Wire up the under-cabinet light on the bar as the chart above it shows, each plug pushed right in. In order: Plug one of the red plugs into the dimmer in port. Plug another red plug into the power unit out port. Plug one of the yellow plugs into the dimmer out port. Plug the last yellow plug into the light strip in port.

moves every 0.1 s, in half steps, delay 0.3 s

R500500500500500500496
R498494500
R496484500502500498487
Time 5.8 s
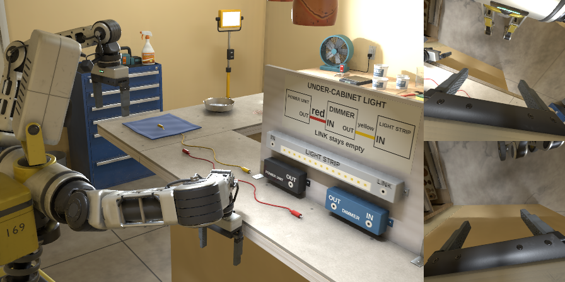C521 R504680515500600500426500567110e491604447 L428592560500600500426500567110e363559581

R494464502508500494500
R490442503510500491482
R486420503513500487500
R484402503515500485482
R482394503517500485500
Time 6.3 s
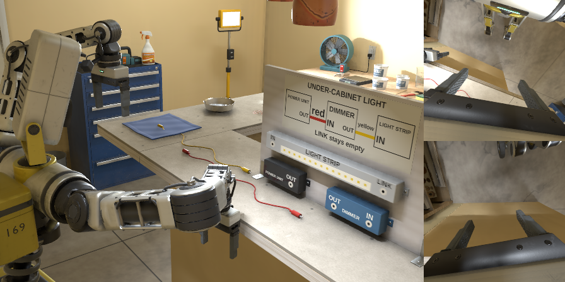C521 R503674515503600504426500567078e490604444 L428592560500600500426500567110e363559581

R482392503517500485487
R484400503515500485500
R486414503511500487496
R488436503510500491500
R492460500506500494500
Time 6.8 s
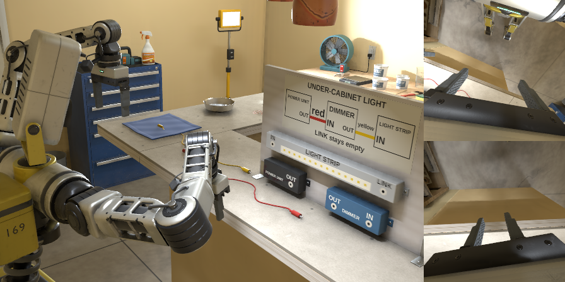C521 R498644516518596520426500567044e484607434 L428592560500600500426500567110e363559581

R498478500504500498500
hold
R500500502500500500500
hold
R500500500
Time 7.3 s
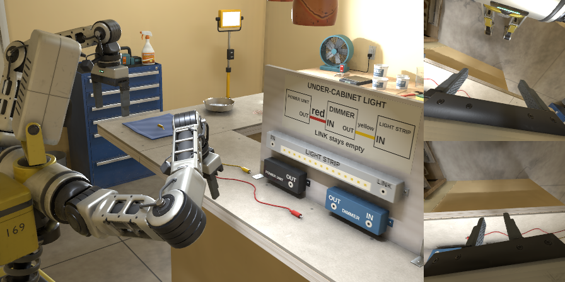C521 R497634516523594525426500567040e482604433 L428592560500600500426500567110e363559581

B500500504
B501500515
B503500529
R500500504 B504500543
B505500554
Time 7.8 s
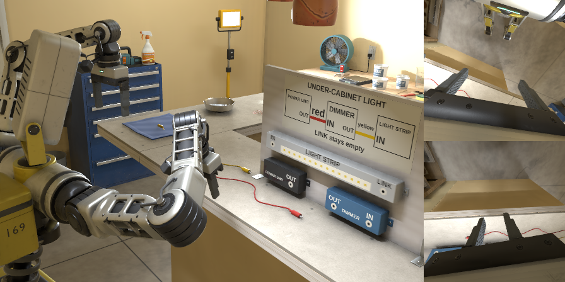C521 R496634517523594525425500567040e482604434 L428592560500600500425500567110e363559581

L498500502 B505500563
B506501569
B506501572
R498500502 B506500572
B505500568
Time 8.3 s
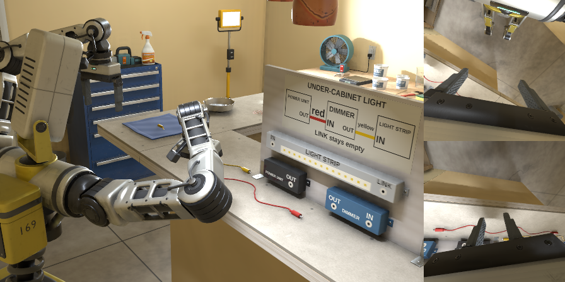C521 R494634541517594529414500551040e495603454 L419592570500600500414500551110e352559579

B505500561
B504501552
B503500540
R502500498 B502500527
L502500498 B501500512
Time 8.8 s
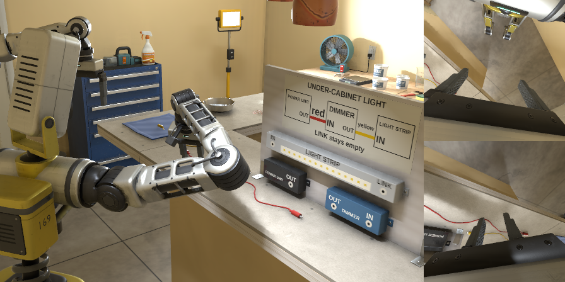C521 R484634572510594532404500528040e507603488 L403592581500600500404500528110e336559572

R502500498 L504500498
hold
hold
R500500500
hold
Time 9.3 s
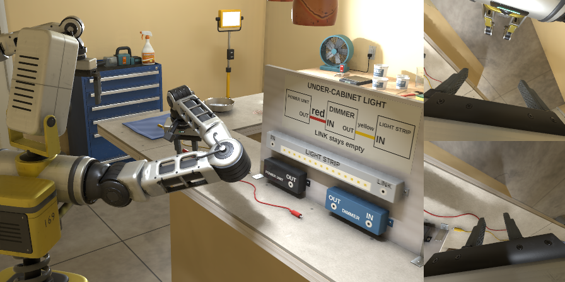C521 R480634579507594533402500521040e509604500 L399592582500600500402500521110e332559569

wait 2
Re494488494
Re487474487
Re481466481
Re477462479
Re477464481
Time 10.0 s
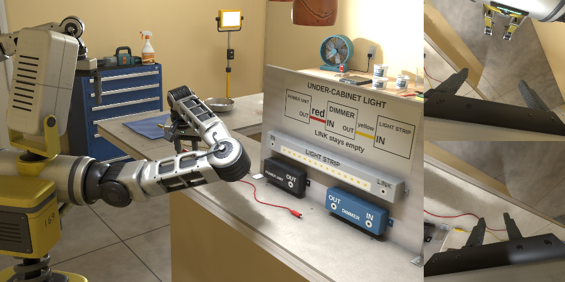C521 R480634579507594533402500521040e508603499 L399592583500600500402500521110e332559569

R504500498500504500500
R510500493502508500500
R519500489502514500500
R525502485502522500500
R533502480504530498500
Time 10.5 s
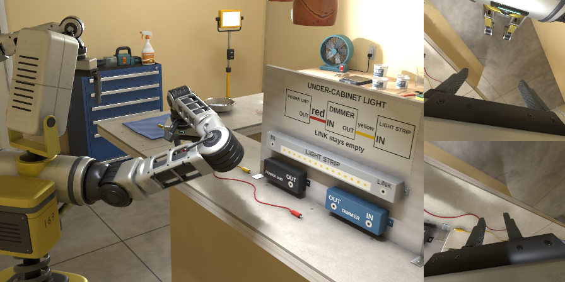C521 R481634578508594534403500524040e504595494 L399592583500600500402500521110e332559569

R539502476506534498500e492510470
R543502474506536496500
R543502474504536496500
R543502474504536496500
R543500474504536496500
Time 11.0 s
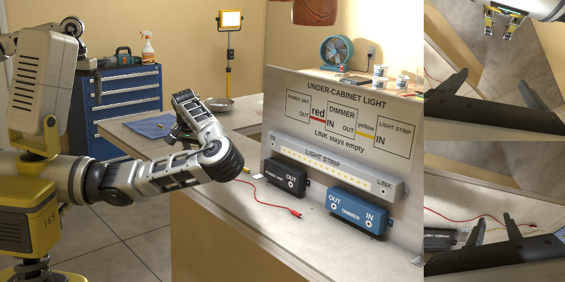C521 R489635574517592534412499547040e503598489 L399592582500600500402500521110e332559569

R543500472504536496500
R543502472504536496500
R543502472504536496500
R543502472502538496500
R543500472502538494500
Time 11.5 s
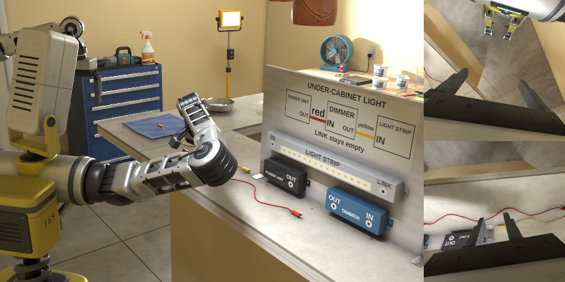C521 R502635565533590528435500576040e498596480 L399592582500600500402500521110e332559569

R543502472502536494500
R543502472502536496500
R541502472502536496500
R540500470502536494500
R540500470502536494500
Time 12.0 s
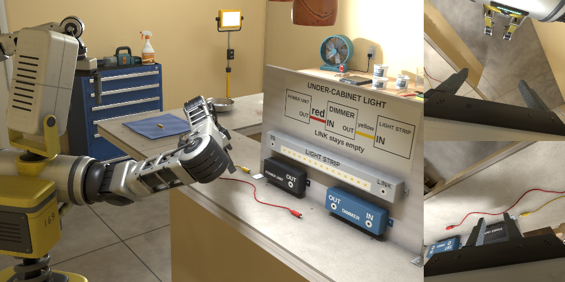C521 R513636559544588518462500592040e494593477 L399592583500600500402500521110e332559569

R540502470500536494500
R540502470500536494500
R540502470500536494500
R540500470500536494500
R538500470498536494500
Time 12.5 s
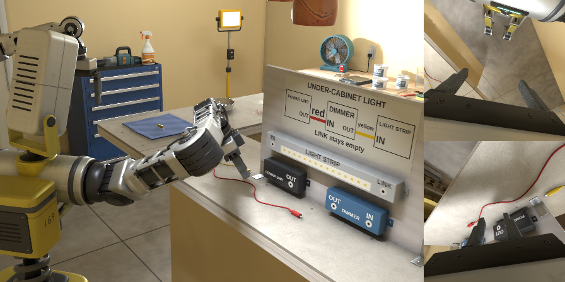C521 R525636550552585501499500600040e491588477 L399592583500600500402500521110e332559569

R538502470498536494500
R538502470498536494500
R538502470498536494500
R536502470498536494500
R536504470498536494500
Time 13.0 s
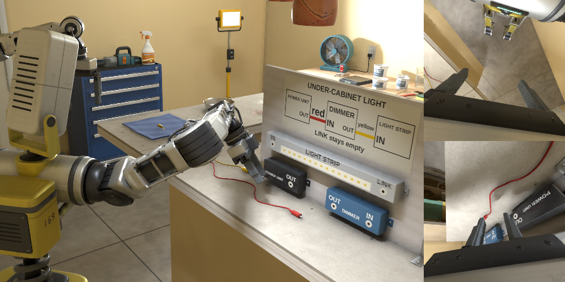C521 R536636541553582481533500594040e491585482 L399592583500600500402500521110e332559569

R536508470498536494500
R536514468496536496500e509494528
R536518468496536496500e508490534
R533520472496534496500e512496531
R527520477498528496500
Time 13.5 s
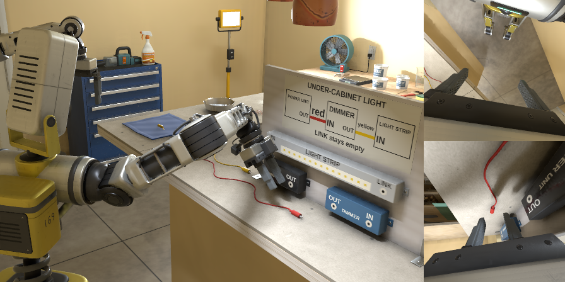C521 R547638533547579461563500577040e494584488 L399592582500600500402500521110e332559569

R523518481498522496500
R517512487498516498500
R510506493498510500500
hold
R500500498
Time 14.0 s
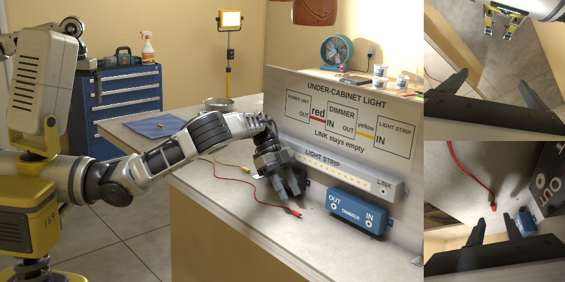C521 R553643527539577449580500560040e497584494 L399592582500600500402500521110e332559569

hold
R500500500
R500502500
R502510498
R506522494500498498500
R507536488500496498500
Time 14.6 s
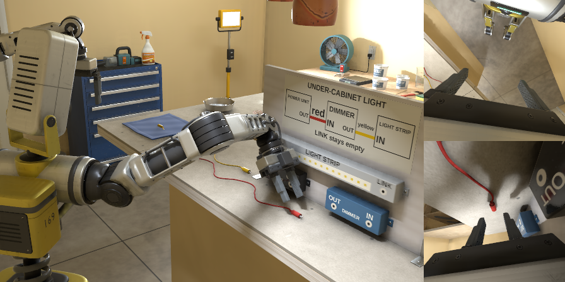C521 R554643527537577447581500558040e498585495 L399592582500600500402500521110e332559569

R509544485502496500500
R507538490
R504526496500498500500
hold
hold
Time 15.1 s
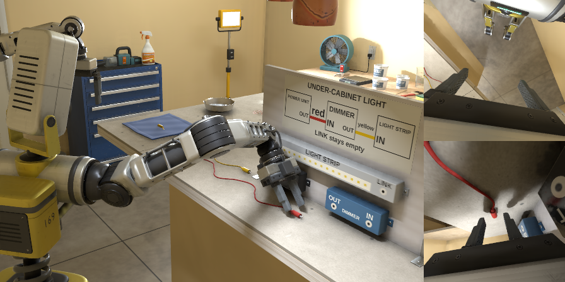C521 R556652524539577449580500560040e499588493 L399592582500600500402500521110e332559569

R500504500500500502492
hold
hold
R500504500500500500468
hold
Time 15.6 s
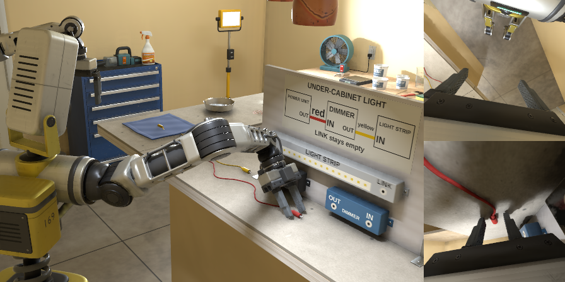C521 R556653524539576449580500561032e499588494 L399592582500600500402500521110e332559569

hold
hold
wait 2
R502496494500498500500
R501486488500492500500
R501470480502484500500
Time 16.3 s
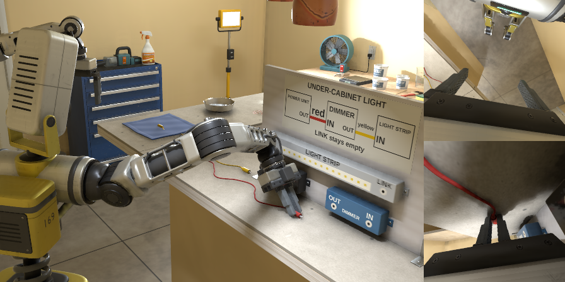C521 R556653524539576449580500560012e499588494 L399592583500600500402500521110e332559569

R499458474500478500500
R504456466500470500500
R510464463500466500500
R516476465500464500500e463508438
R520486469498462500500e476534431
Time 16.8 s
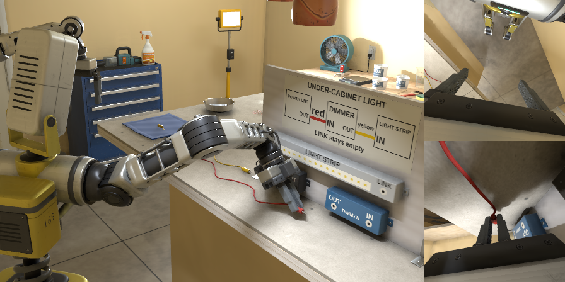C521 R557645518548576456568500573012e492583485 L399592583500600500402500521110e332559569

R522494471498462500500e478544433
R522496471500464500500e477544439
R521496473500464500500e475546443
R523496473500462498500e477550449
R523496473500462498500e478552453
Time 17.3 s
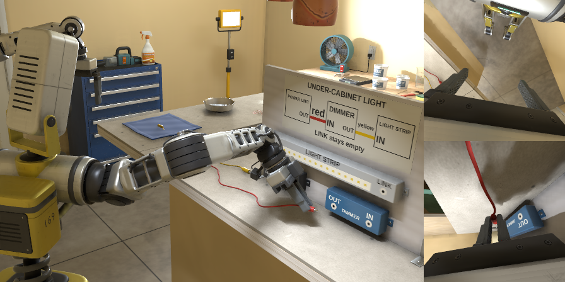C521 R562642509560576475538500592012e484591467 L399592582500600500402500521110e332559569

R521498473500462500500e482558459
R521498473500462500500e484560465
R523500473500462498500e485550473
R521500473498462498500
R521500475498462500500
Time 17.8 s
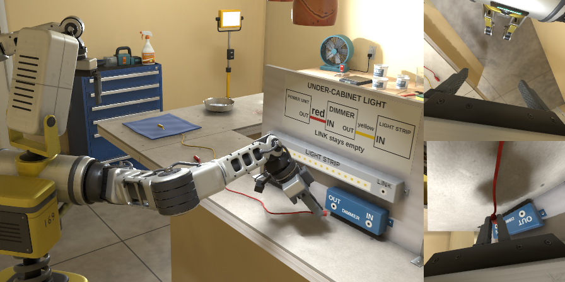C521 R568641502565576498503499600012e479606455 L399592582500600500402500521110e332559569

R521502475500462500500
R523506477500462500500
R525512477500462500500
R525514479500464500500
R521514481498468498500
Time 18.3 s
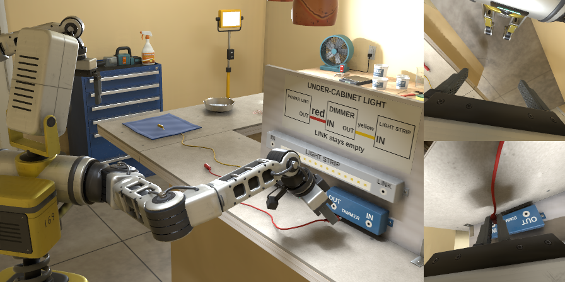C521 R573641496563576519471499596012e477614452 L399592583500600500402500521110e332559569

R517512485498472498500
R511508489500482500500
R508504494500490500500
hold
R500500500498498500500
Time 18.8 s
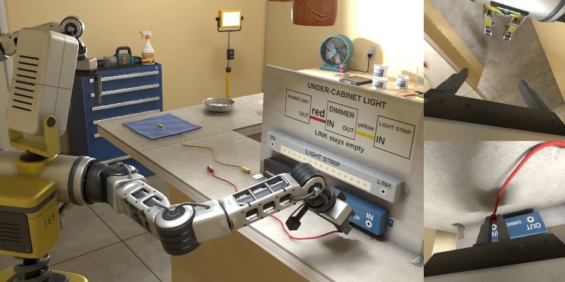C521 R579645490554575537444499583012e482623454 L399592582500600500402500521110e332559569

R500500500
R500500500500500500500
R502500500
R508500500
R518500503
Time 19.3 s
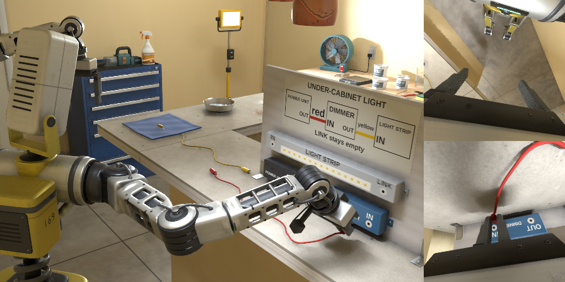C521 R580645490553576538442500581012e483623454 L399592583500600500402500521110e332559569

R532500508
R545500512
R541500514
R531502514
R521500513
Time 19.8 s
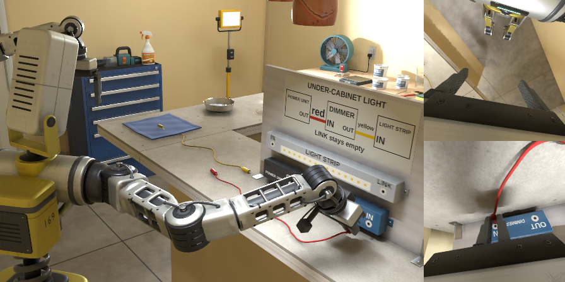C521 R586645492553576538442499581012e489622459 L399592582500600500402500521110e332559569

R517500511
R515500511
R519500513
R521502515
R523502515
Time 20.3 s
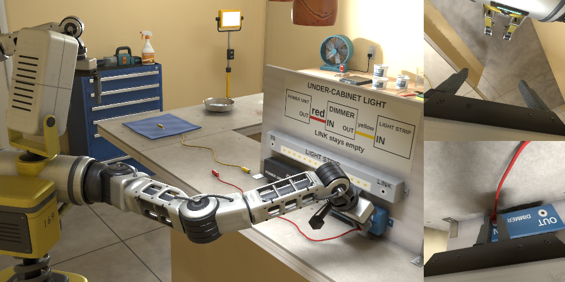C521 R592645495552576538442500581012e494622464 L399592582500600500402500521110e332559569

R519502513
hold
hold
R506502506
R498502498
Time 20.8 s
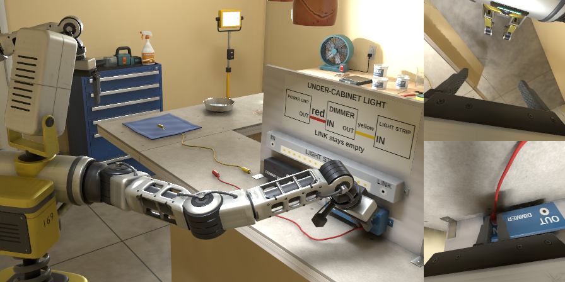C521 R593645495551577538442499581012e496621466 L399592582500600500402500521110e332559569

hold
hold
R498500500
hold
hold
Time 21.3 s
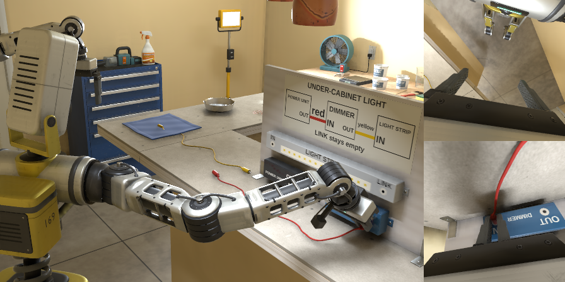C521 R593645496553576538442500581012e494622465 L400592583500600500402500521110e332559569

R500500500
R502500502500500500528
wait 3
R498498498
R494492496
R488484493
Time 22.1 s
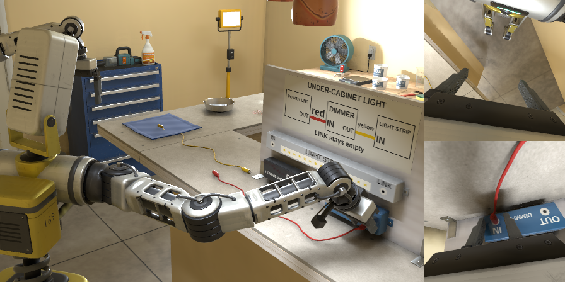C521 R593645496553576538442500581040e495622465 L399592583500600500402500521110e332559569

R475470487500498500500
R463458484500496500500
R448456503500490500500
R437464527500482502500
R433480556500474502500
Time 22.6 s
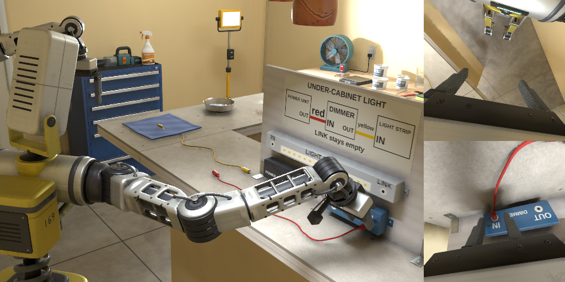C521 R588639493553575539441500581040e491620461 L399592583500600500402500521110e332559569

R430496578500468500500
R431504588500466500500
R429504588500464502500
R429504588500464502500e498506498
R429502588500464500500
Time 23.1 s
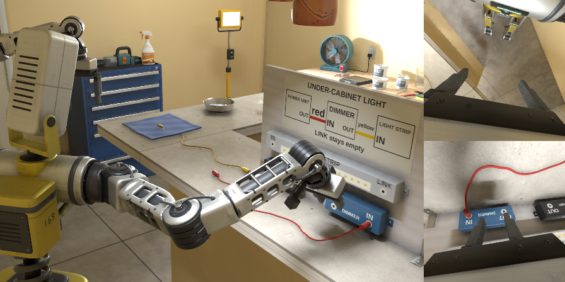C521 R571634506544576549425500567040e486621457 L399592582500600500402500521110e332559569

R429502588500466500500
R428502586500466502500
R428504586500464502500
R428504586500464500500
R428502586500466500500
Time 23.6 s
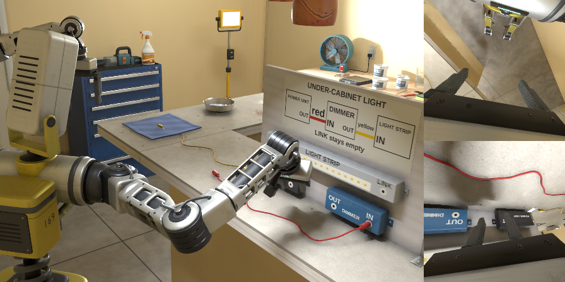C521 R550635532524576560407500536040e486623457 L399592582500600500402500521110e332559569

R428502584502466502500
R428502584500464502500
R428502584500464500500
R428504584500466500500
R428506582500466500500
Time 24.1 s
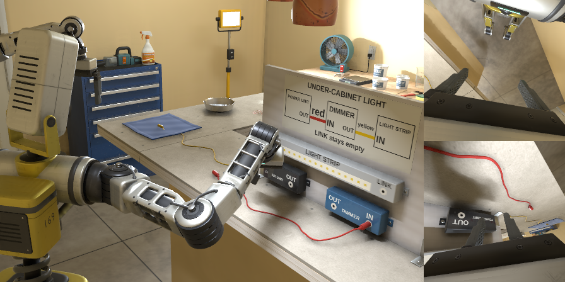C521 R532636553505576565400500507040e492624462 L399592582500600500402500521110e332559569

R430512580500466500500
R434518578500468500500
R445524565500474502500
R459528550500480502500
R474522533502486500500
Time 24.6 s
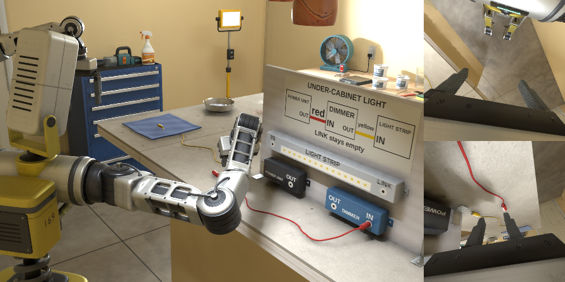C521 R510638577482577562404500472040e504623478 L399592582500600500402500521110e332559569

R485514521502492500500
R492506508500496500500
R498502502
hold
hold
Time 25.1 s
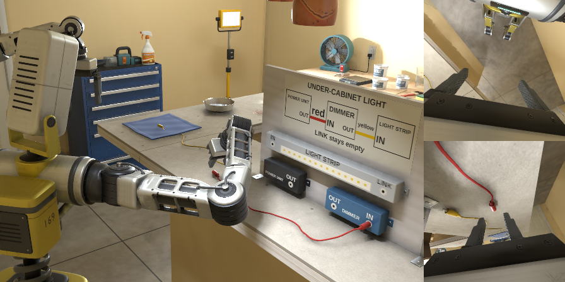C521 R503643586474577559408499461040e508624485 L399592583500600500402500521110e332559569

R498508502
R498520506
R497536512500502500500
R497544514500504500500
R497538512
R498526506
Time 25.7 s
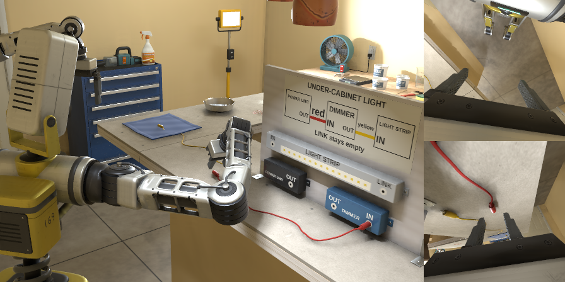C521 R503646587475577559408500461040e508623485 L399592582500600500402500521110e332559569

R498512502
hold
R500504500500500500500
R500504500500500500491
hold
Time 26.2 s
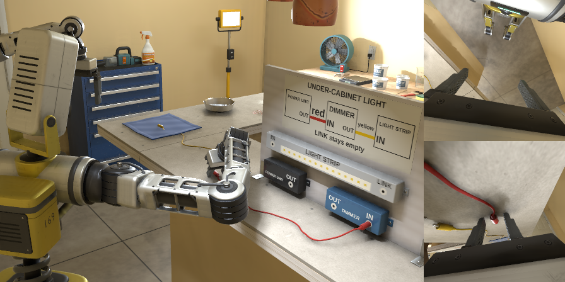C521 R502653589476576560407500463040e508623485 L399592582500600500402500521110e332559569

hold
hold
hold
hold
hold
R500504500498500500469
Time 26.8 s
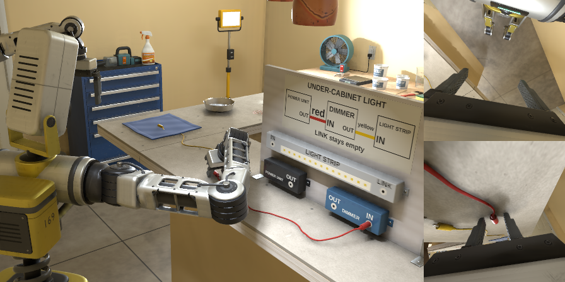C521 R502653589476576560407500462032e508623485 L399592582500600500402500521110e332559569

hold
hold
hold
hold
hold
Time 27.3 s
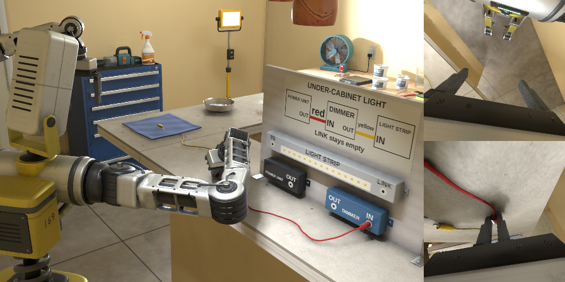C521 R503653589476576560407500463012e508623485 L399592582500600500402500521110e332559569

R502496498500502500500
R508484496500506500500
R517466489500514500500
R523456481500522500500
R528456470500528500500e487500473
R534464464500532500500e482500465
R534478460500536500500e478498461
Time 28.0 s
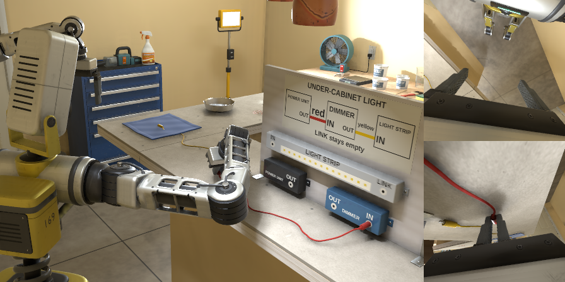C521 R505649587480576562405500470011e507623483 L399592583500600500402500521110e332559569

R532490458500536500500
R532494456500536500500
R532496456500536500500
R532496456500536500500
R534498456500536500500
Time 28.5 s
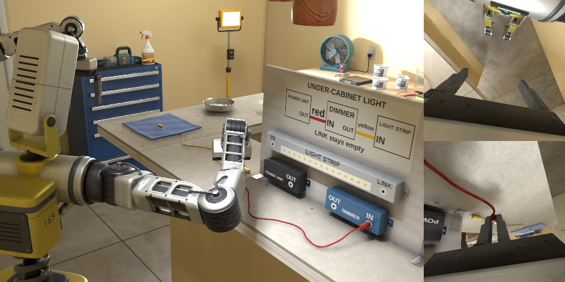C521 R514642576501576565400500501011e500622472 L399592582500600500402500521110e332559569

R534498456500536500500
R532498456500536500500
R532500456500536500500
R534502456500536498500
R536504456500536498500e477494479
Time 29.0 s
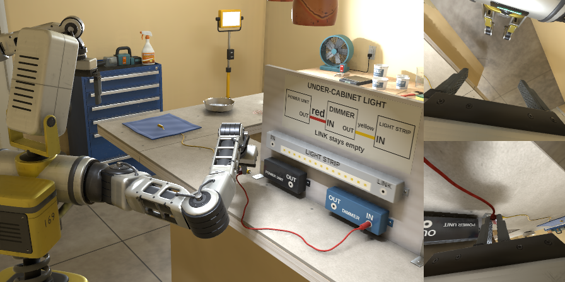C521 R523641564523576561406500535011e493619463 L399592582500600500402500521110e332559569

R536506456500536500500e481494485
R536510458500536500500e483492487
R536512460500536500500
R532514466500530500500
R529512472500524500500
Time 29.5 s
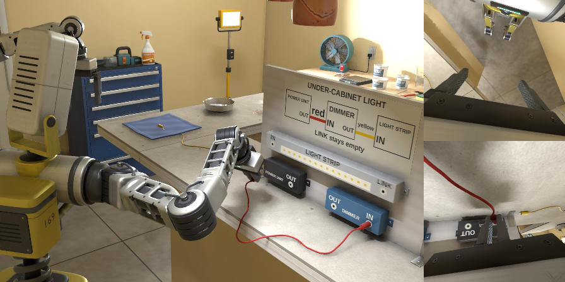C521 R533642553542576550424500565011e487616458 L399592583500600500402500521110e332559569

R519510481500518500500
R511506487500510500500
R506502494500504500500
hold
hold
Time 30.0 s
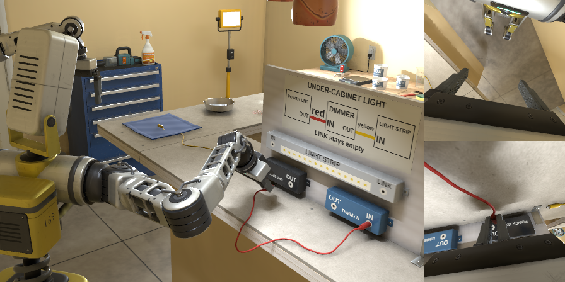C521 R540645545553576539441500581011e485614457 L399592582500600500402500521110e332559569

hold
R508500504
R522500507
R537502510
R545502514
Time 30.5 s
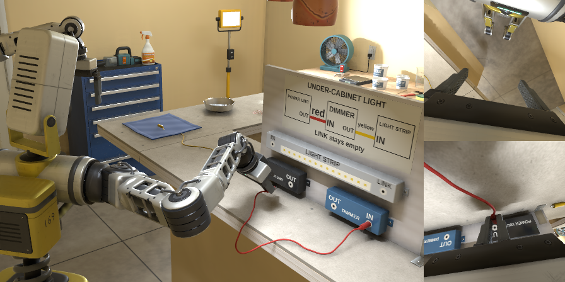C521 R541645545553576538442500581011e485614458 L399592582500600500402500521110e332559569

R539500514
R527500515
R519498515
R517498513
R517500511500500498500
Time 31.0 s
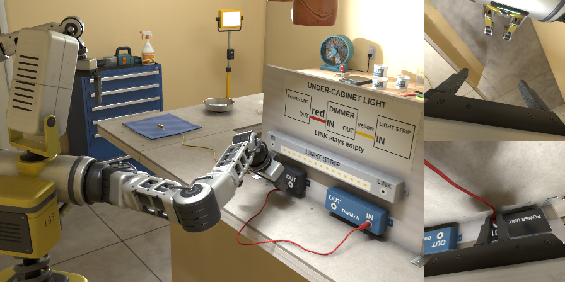C521 R551645548553576538441500581011e491614463 L399592583500600500402500521110e332559569

R519500513
R521500515
R523500517
hold
hold
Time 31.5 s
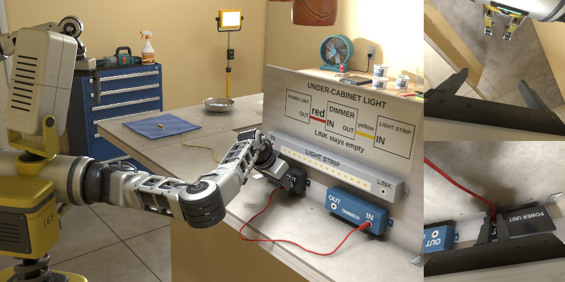C521 R553645550552577537442500581011e494614466 L399592582500600500402500521110e332559569

hold
R508500506
R500500500
R498500498
R498500500
R498500500
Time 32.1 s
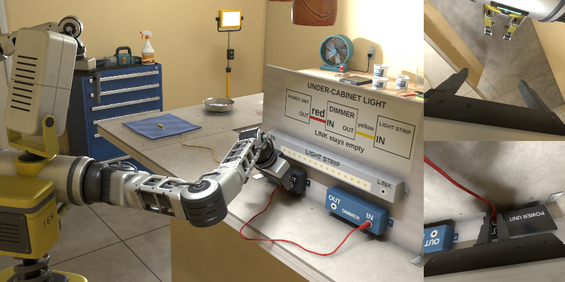C521 R553645550552577537442500581011e494614465 L399592582500600500402500521110e332559569

hold
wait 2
R500500500
R500500502500500500528
hold
hold
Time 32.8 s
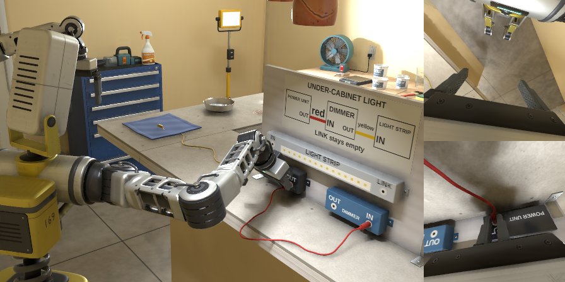C521 R553645550554575538442500581011e493614465 L399592583500600500402500521110e332559569

hold
R500498500
R496492496
R490484493
R479470485e489504489
R469460482500502502500
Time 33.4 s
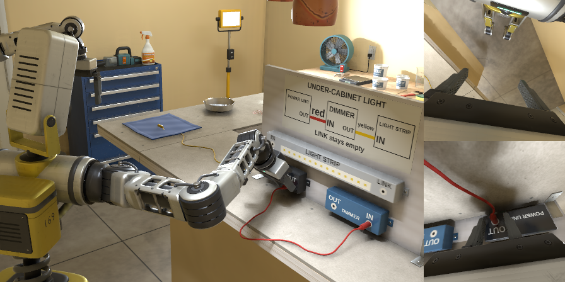C521 R553645550554575538442500581039e493614465 L399592583500600500402500521110e332559569

R462458494500510502500
R460464510500516500500
R466480532500524500500
R471496550500530500500
R471504562498532500500
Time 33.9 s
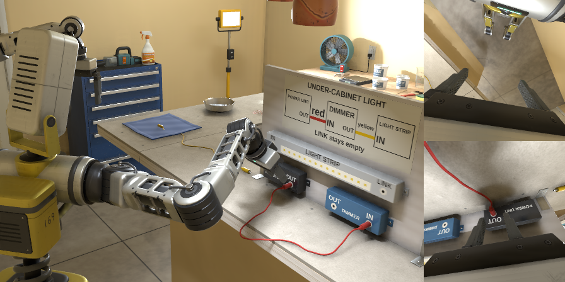C521 R545635549556575535447500585039e492612464 L399592582500600500402500521110e332559569

R471504564498534500500
R469502564500536500500
R471502562502534500500
R480502543502524500500e537546596
R489502523500512500500e515518547
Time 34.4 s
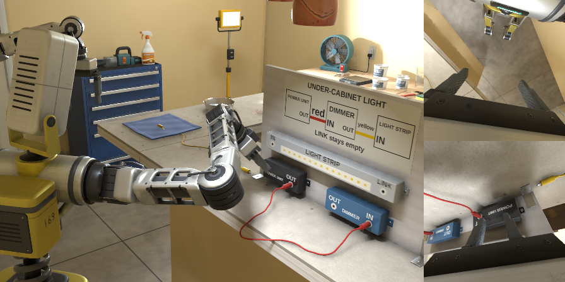C521 R536634564564576516475501597039e507613487 L399592582500600500402500521110e332559569

R493500510500508500500e505504526
R494502508500508502500
R497504510500506502500
R495500512500506500500e488436499
R493498512500506500500e484428501
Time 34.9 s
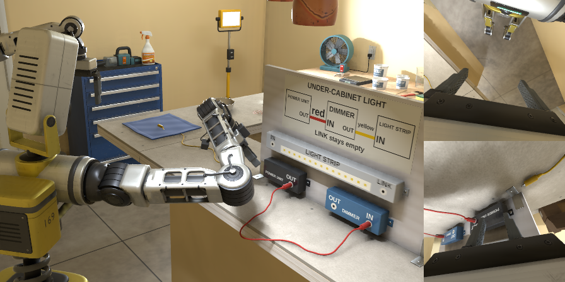C521 R533635571565576506490500600039e512619501 L399592582500600500402500521110e332559569

R493500512500506500500e486444507
R495502512500506500500e491462511
R495502514500506500500e491466515
R487500525500512500500e482442533
R476500543500524500500e470416568
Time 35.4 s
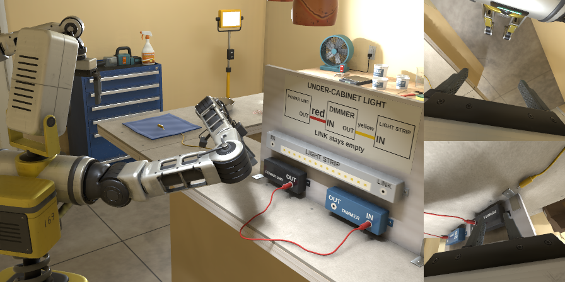C521 R531636574565576502496500600039e509604503 L399592583500600500402500521110e332559569

R471506562500532502500
R472514570502534502500
R481522565502530500500
R495530556500524500500
R506530540500516502500e493512558
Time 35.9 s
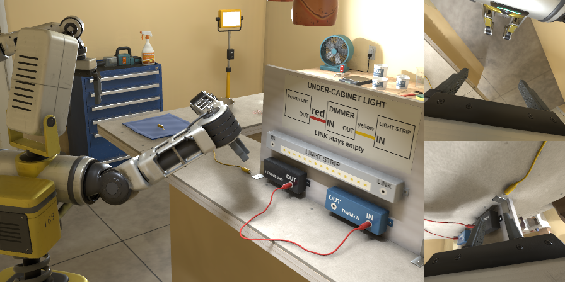C521 R525637587563576487519500598039e501586523 L399592583500600500402500521110e332559569

R509522524e502518530
R509512510502502500500
R502504504
hold
hold
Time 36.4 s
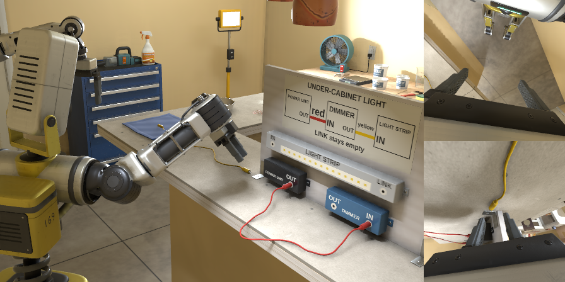C521 R525643596561577479532500595039e498587537 L400592583500600500402500521110e332559569

hold
R504508498
R510520497
R516536495
R518544495
R512538497
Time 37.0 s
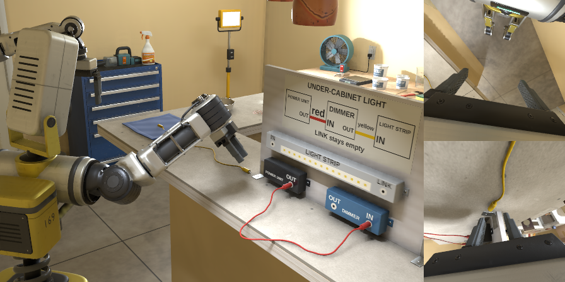C521 R526645596561576480532500595039e498588537 L399592582500600500402500521110e332559569

R506526498
R502514498
hold
hold
R500502500500500502492
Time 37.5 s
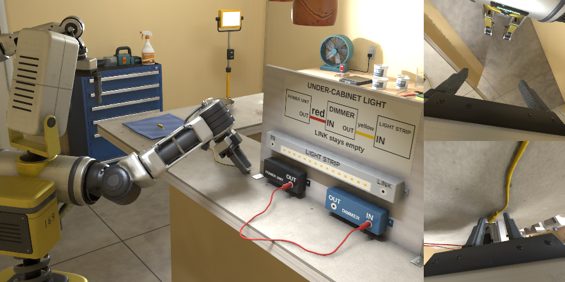C521 R529653596561576479532500595039e500591538 L399592583500600500402500521110e332559569

hold
R500504500500500500500
hold
hold
R500502498500500500468
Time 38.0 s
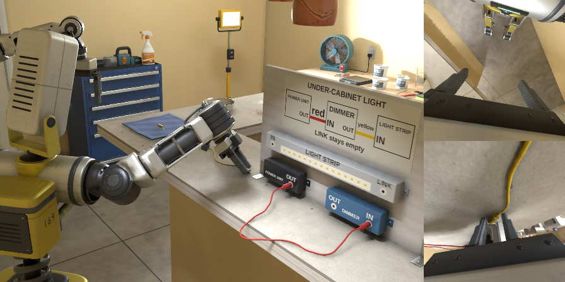C521 R529653596561576480532500595031e500591538 L399592582500600500402500521110e332559569

hold
hold
hold
hold
hold
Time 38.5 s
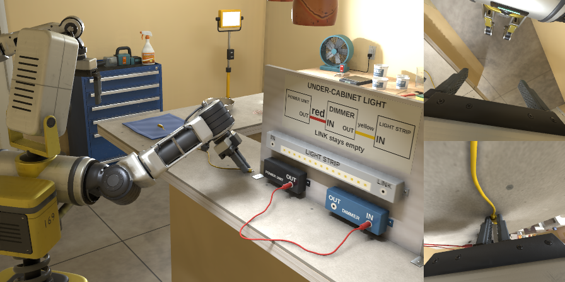C521 R529653596562576480532500595012e500591538 L399592582500600500402500521110e332559569

R500494494
R497482488500498502500
R491460478500496500500
R486444465500494500500
R493436442500488500500
R502440424498482500500
R512462421498480500500
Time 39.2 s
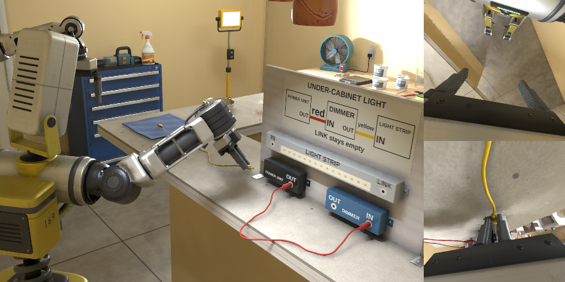C521 R527646591562577482529500596012e501588531 L399592583500600500402500521110e332559569

R518482427498480500500e535572406
R521492435498482500500e536600420
R517498451498486498500e525590449
R510500467498492498500
R509498476498494498500e507546482
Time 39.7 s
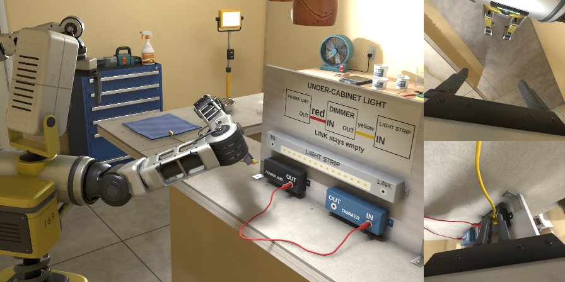C521 R530636571564577494511500599012e509603505 L399592582500600500402500521110e332559569

R509500478500494500500e503540480
R507498480500492500500e497518476
R507498482500492498500
R507498480500494500500
R507498478500494502500
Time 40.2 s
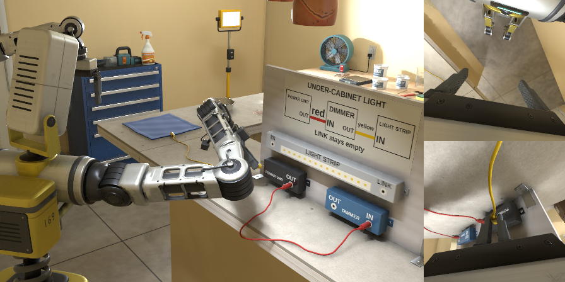C521 R532636565564577498503500600012e512615499 L399592583500600500402500521110e332559569

R509500476500494500500
R522498453500484500500
R534498422500474500500
R541498402500470500500
R545502402500468500500
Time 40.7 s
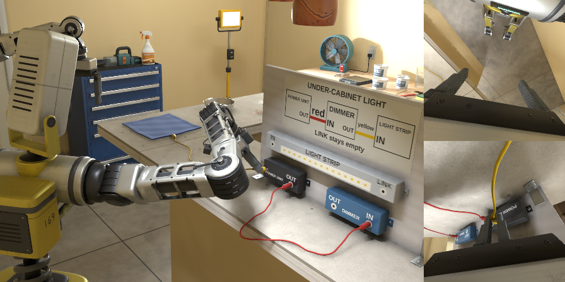C521 R536636557565576504494501600012e504606483 L400592583500600500402500521110e332559569

R549506405500468500500
R553508407500466500500e436550431
R555514409500466500500e457570450
R556522415498468500500e472566467
R550528429498472500500
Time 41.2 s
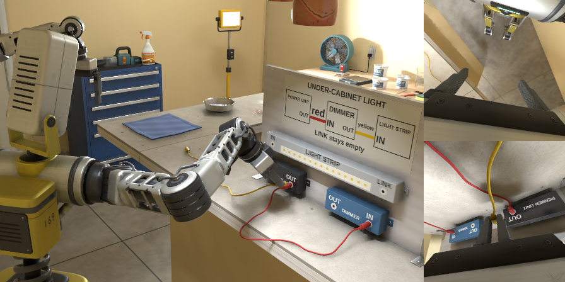C521 R548637533561576521467500595012e485607459 L399592583500600500402500521110e332559569

R545530446498478498500
R532526464498486498500
R521518479498490500500
R509510489
hold
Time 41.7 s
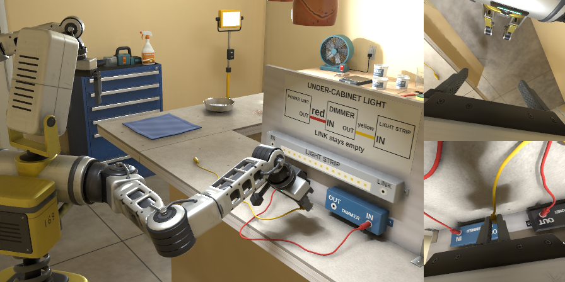C521 R562644514554576537444500583012e478623451 L399592582500600500402500521110e332559569

R500500500
hold
hold
R508500502
R520500505
R535500510
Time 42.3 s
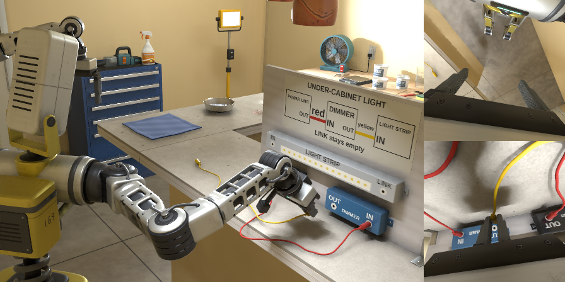C521 R563645512553576537442500581012e478623451 L399592583500600500402500521110e332559569

R547500512
R545500514
R533500516
R521498515
R517498513
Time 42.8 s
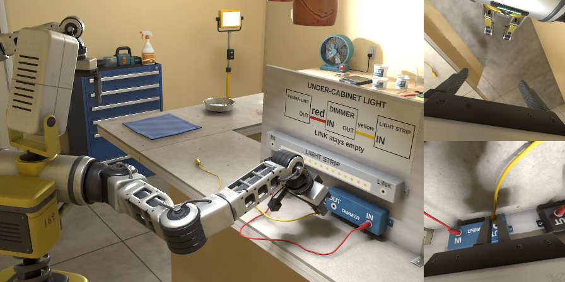C521 R571645514552577538442500581012e484623455 L399592583500600500402500521110e332559569

R517500511
R519500513502500498500
R521500515
R523500517
R519500513
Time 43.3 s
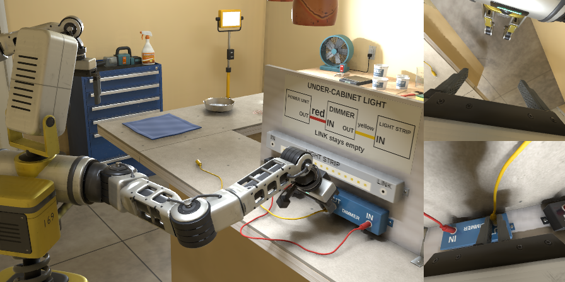C521 R576645517552577537442500581012e489622460 L399592582500600500402500521110e332559569

hold
hold
R508500506
R500500498
R498500498
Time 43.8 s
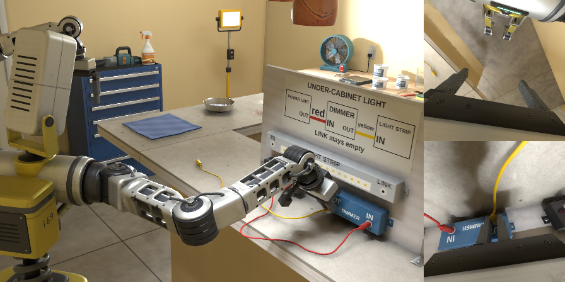C521 R577645518551578537442500581012e491621461 L399592582500600500402500521110e332559569

hold
R498500500
R498500498
hold
R500500500
R502500502500500500528
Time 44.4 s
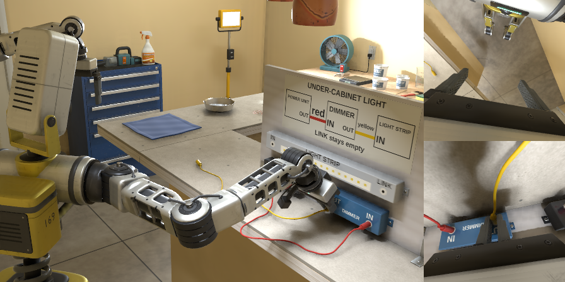C521 R577645518553576538442500581012e489622459 L400592583500600500402500521110e332559569

hold
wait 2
R498498500
R494492496
R487484491
R477470485
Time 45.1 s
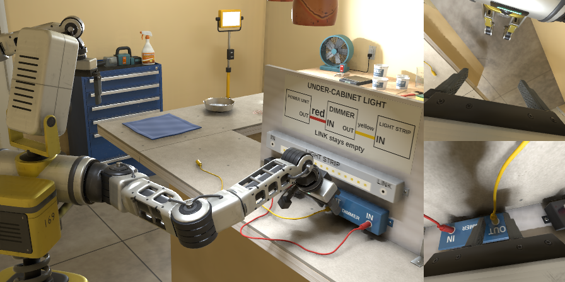C521 R577645518553576538442500581040e489622459 L399592582500600500402500521110e332559569

R465458486500496500500
R450456503500490500500
R437464525500484502500
R433480554500476502500
R432494576500470500500
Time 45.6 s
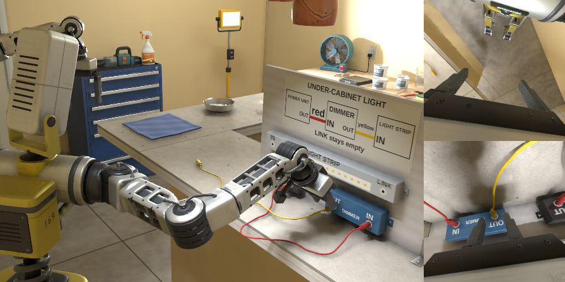C521 R572639516553576538441500581040e486621457 L399592582500600500402500521110e332559569

R430502586500466500500
R431504588500466500500
R431504588500466500500
R430502586500468500500e527512521
R430502586500468502500e534508528
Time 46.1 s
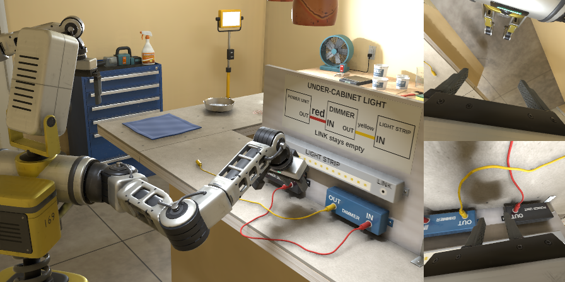C521 R552634533541576551422500563040e485621456 L399592583500600500402500521110e332559569

R430502584500466502500
R430504584500466500500
R428504584500466500500
R428502584500468500500
R430502584500468500500
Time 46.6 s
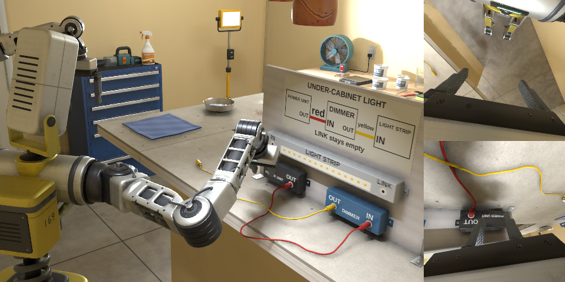C521 R535635554525576560408500539040e492622462 L399592582500600500402500521110e332559569

R430502584500468502500
R430504582500466502500
R430504582502466500500
R430504582502468500500
R430512580500468500500
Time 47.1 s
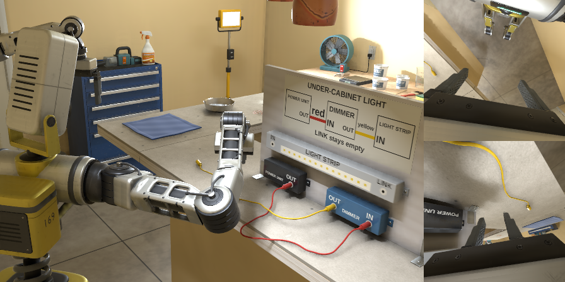C521 R513636579503577564400500506040e505622479 L399592582500600500402500521110e332559569

R434520578500470500500
R447524565500474500500
R461526550500480500500
R474522533502488500500
R485514519502492500500
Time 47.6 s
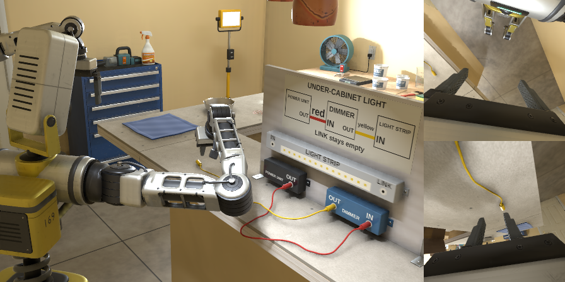C521 R494639600484577562403500476040e513625502 L399592583500600500402500521110e332559569

R492506508
hold
hold
hold
R500510502
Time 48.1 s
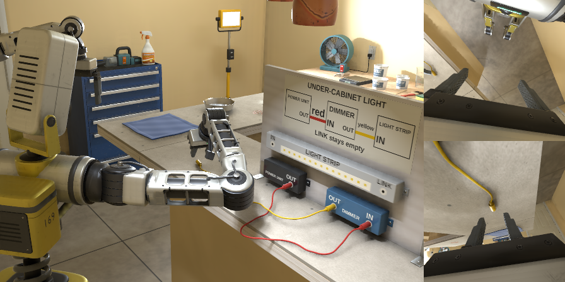C521 R489643607479576561406500467040e514626507 L399592582500600500402500521110e332559569

R498520506500502500500
R499534512500504500500
R499544516500504500500
R499538512
R498526506
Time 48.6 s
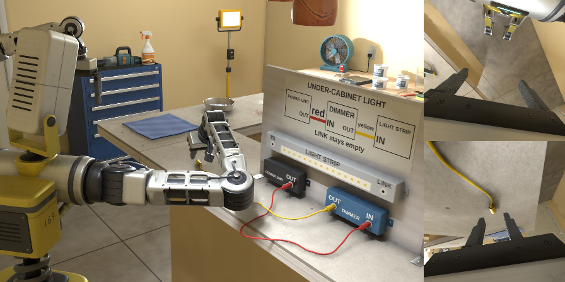C521 R489646608479576561405500468040e514626507 L399592582500600500402500521110e332559569

R498512502
hold
R500504500498500500492
hold
hold
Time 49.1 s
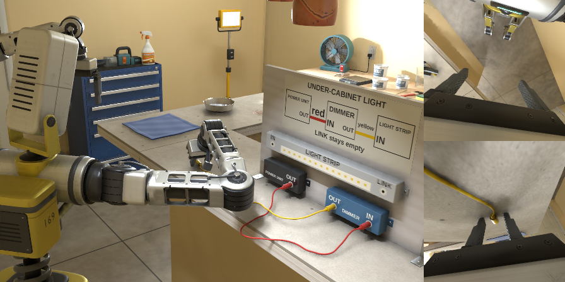C521 R488653610480576562405500469040e514627507 L399592582500600500402500521110e332559569

hold
R500502500500500500468
hold
hold
hold
hold
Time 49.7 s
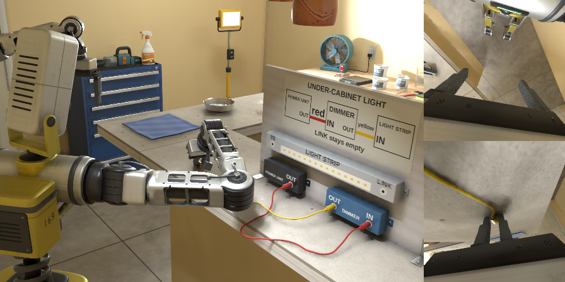C521 R488653610480576561405500469012e514627507 L399592582500600500402500521110e332559569

hold
R502494500500502500500
R506482496500504500500
R512460491500508500500
R515442485500514500500
R523432473500522500500
R530430462500530500500
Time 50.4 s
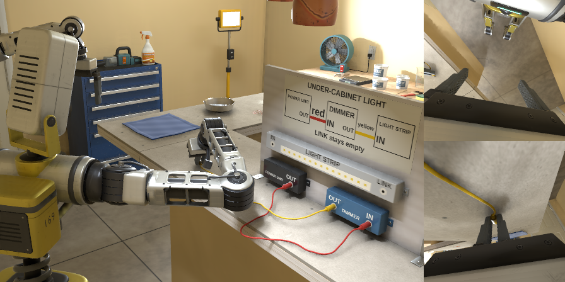C521 R490649609482576562404500472012e514627507 L399592583500600500402500521110e332559569

R534444456500534500500
R536462454500534500500
R536472452500536500500
R538474452500536500500
R535474450500536500500e495500474
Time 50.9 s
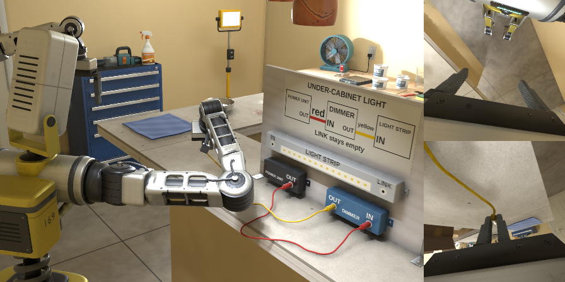C521 R498634599499576565400500499012e513624501 L399592582500600500402500521110e332559569

R535476450500536500500e495504478
R535476450500536500500
R538476452500536500500
R538476452500536500500
R537476450500536500500
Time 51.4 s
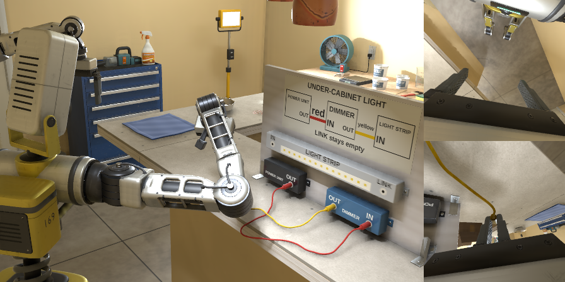C521 R508627585521576561406500533012e511624493 L399592583500600500402500521110e332559569

R537478450500536498500
R540482452498536498500
R540490454498534500500
R540496456500534500500
R536498460500530500500
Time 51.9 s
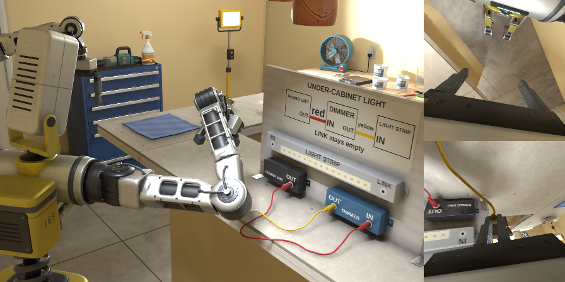C521 R518620572541576551422500563012e510624489 L399592582500600500402500521110e332559569

R530500468500524500500
R521502481500516500500
R511502489500510500500
R504502494
hold
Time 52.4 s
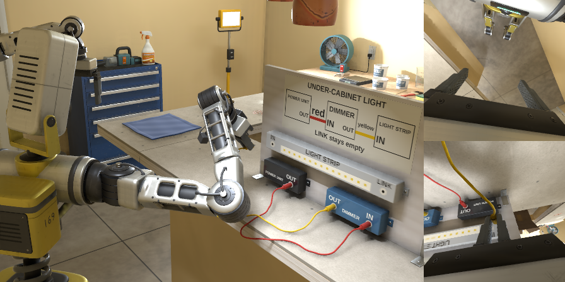C521 R527620563552576539440500580012e508623486 L399592582500600500402500521110e332559569

hold
R500500502
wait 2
R510500501
R522500505
R539500510
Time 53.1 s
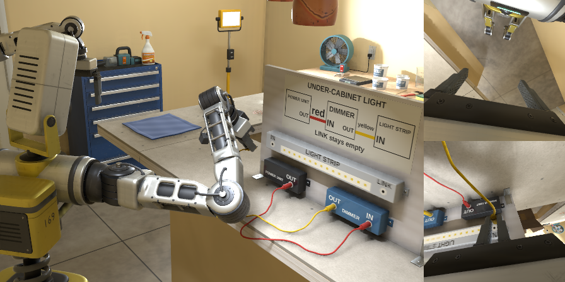C521 R528620562553576538442500581012e508623485 L399592583500600500402500521110e332559569

R547500514
R539500514500502498500
R527500515
R519500515
R517500511
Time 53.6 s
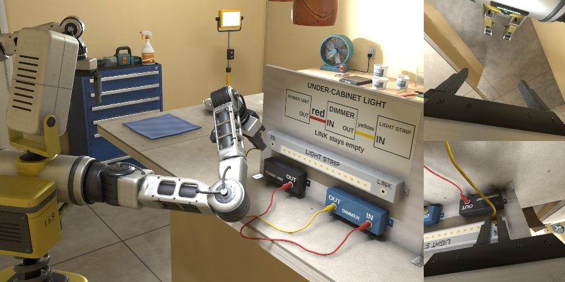C521 R537620565553576538442500581012e509623487 L400592583500600500402500521110e332559569

R517500509
R519500513
R521500515
R521500515502500498500
R515500511
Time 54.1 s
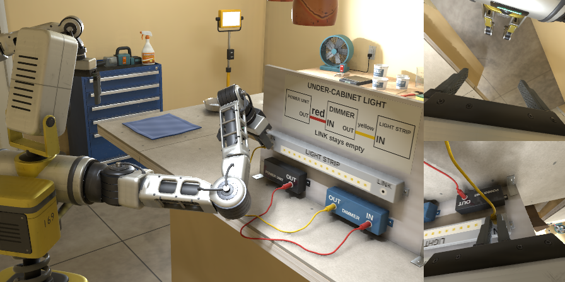C521 R540620567553577537442501581012e510623491 L399592582500600500402500521110e332559569

hold
hold
R506500506
R498500500
R498500498
hold
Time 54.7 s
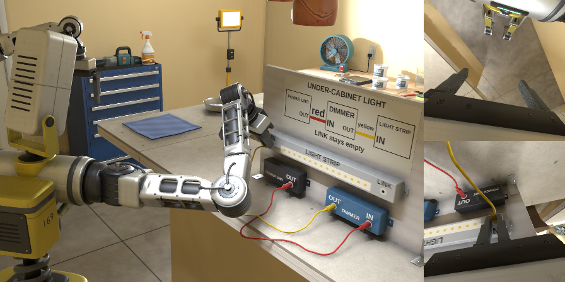C521 R541620568552577537442501581012e510623492 L399592582500600500402500521110e332559569

R498500500
hold
hold
R500500500
R500500502500500500528
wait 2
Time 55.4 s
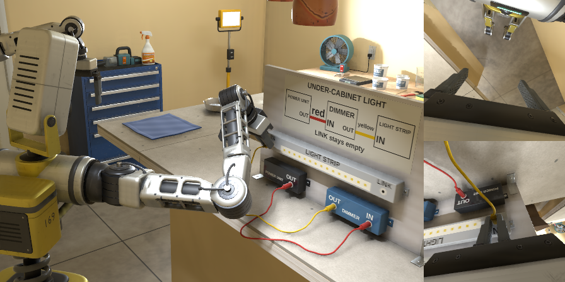C521 R541620568553576538442500581012e510623490 L399592583500600500402500521110e332559569

hold
R500498498
R496492496
R490484493
R479472485
R471462480
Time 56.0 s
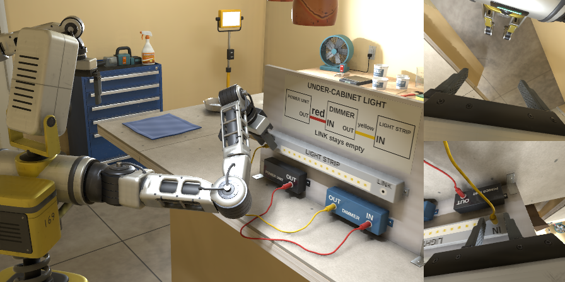C521 R541620568553576538442500582040e510623491 L399592582500600500402500521110e332559569

R469464480
R473472481
R477476481
R477478481e500488500 Le502500500
R473476481e491474482
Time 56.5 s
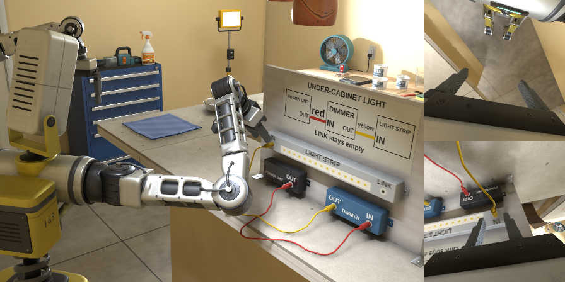C521 R535612564553576538442500581040e511623493 L399592582500600500402500521110e332559569

R458468470e484460467
R440460459e471444447
R438460457e461438438
R448466465e457442442
R465478476e466462458
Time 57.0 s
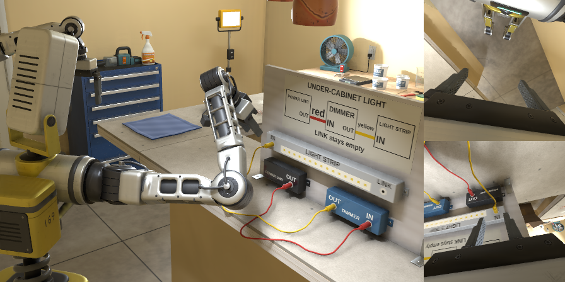C521 R526604556553576537442500582040e508615488 L400592583500600500402500521110e332559569

R479488485e477478473
R490494495e489490487
Re498498496
hold
hold
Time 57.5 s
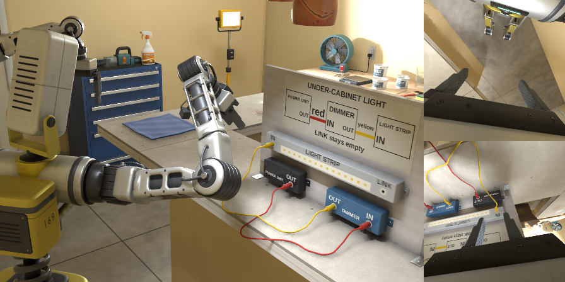C521 R515598549554576537442501582040e500605478 L399592583500600500402500521110e332559569

hold
hold
hold
hold
hold
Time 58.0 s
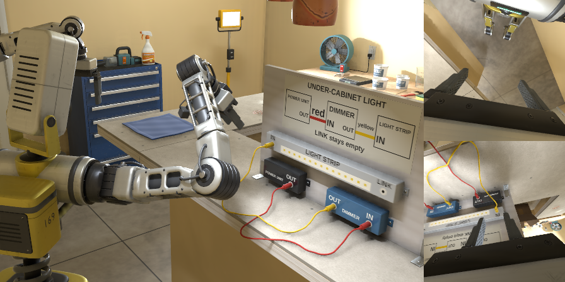C521 R515598549553576538442500582040e500605478 L399592582500600500402500521110e332559569

hold
hold
hold
hold
hold
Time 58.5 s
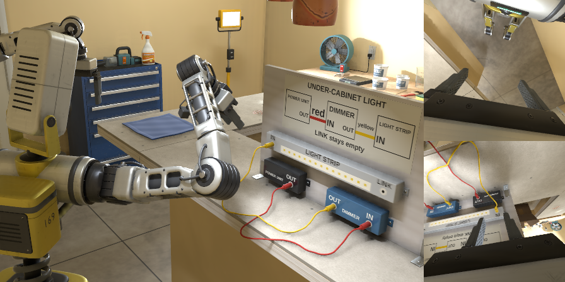C521 R515598549553576538442500582040e500605478 L399592583500600500402500521110e332559569

done
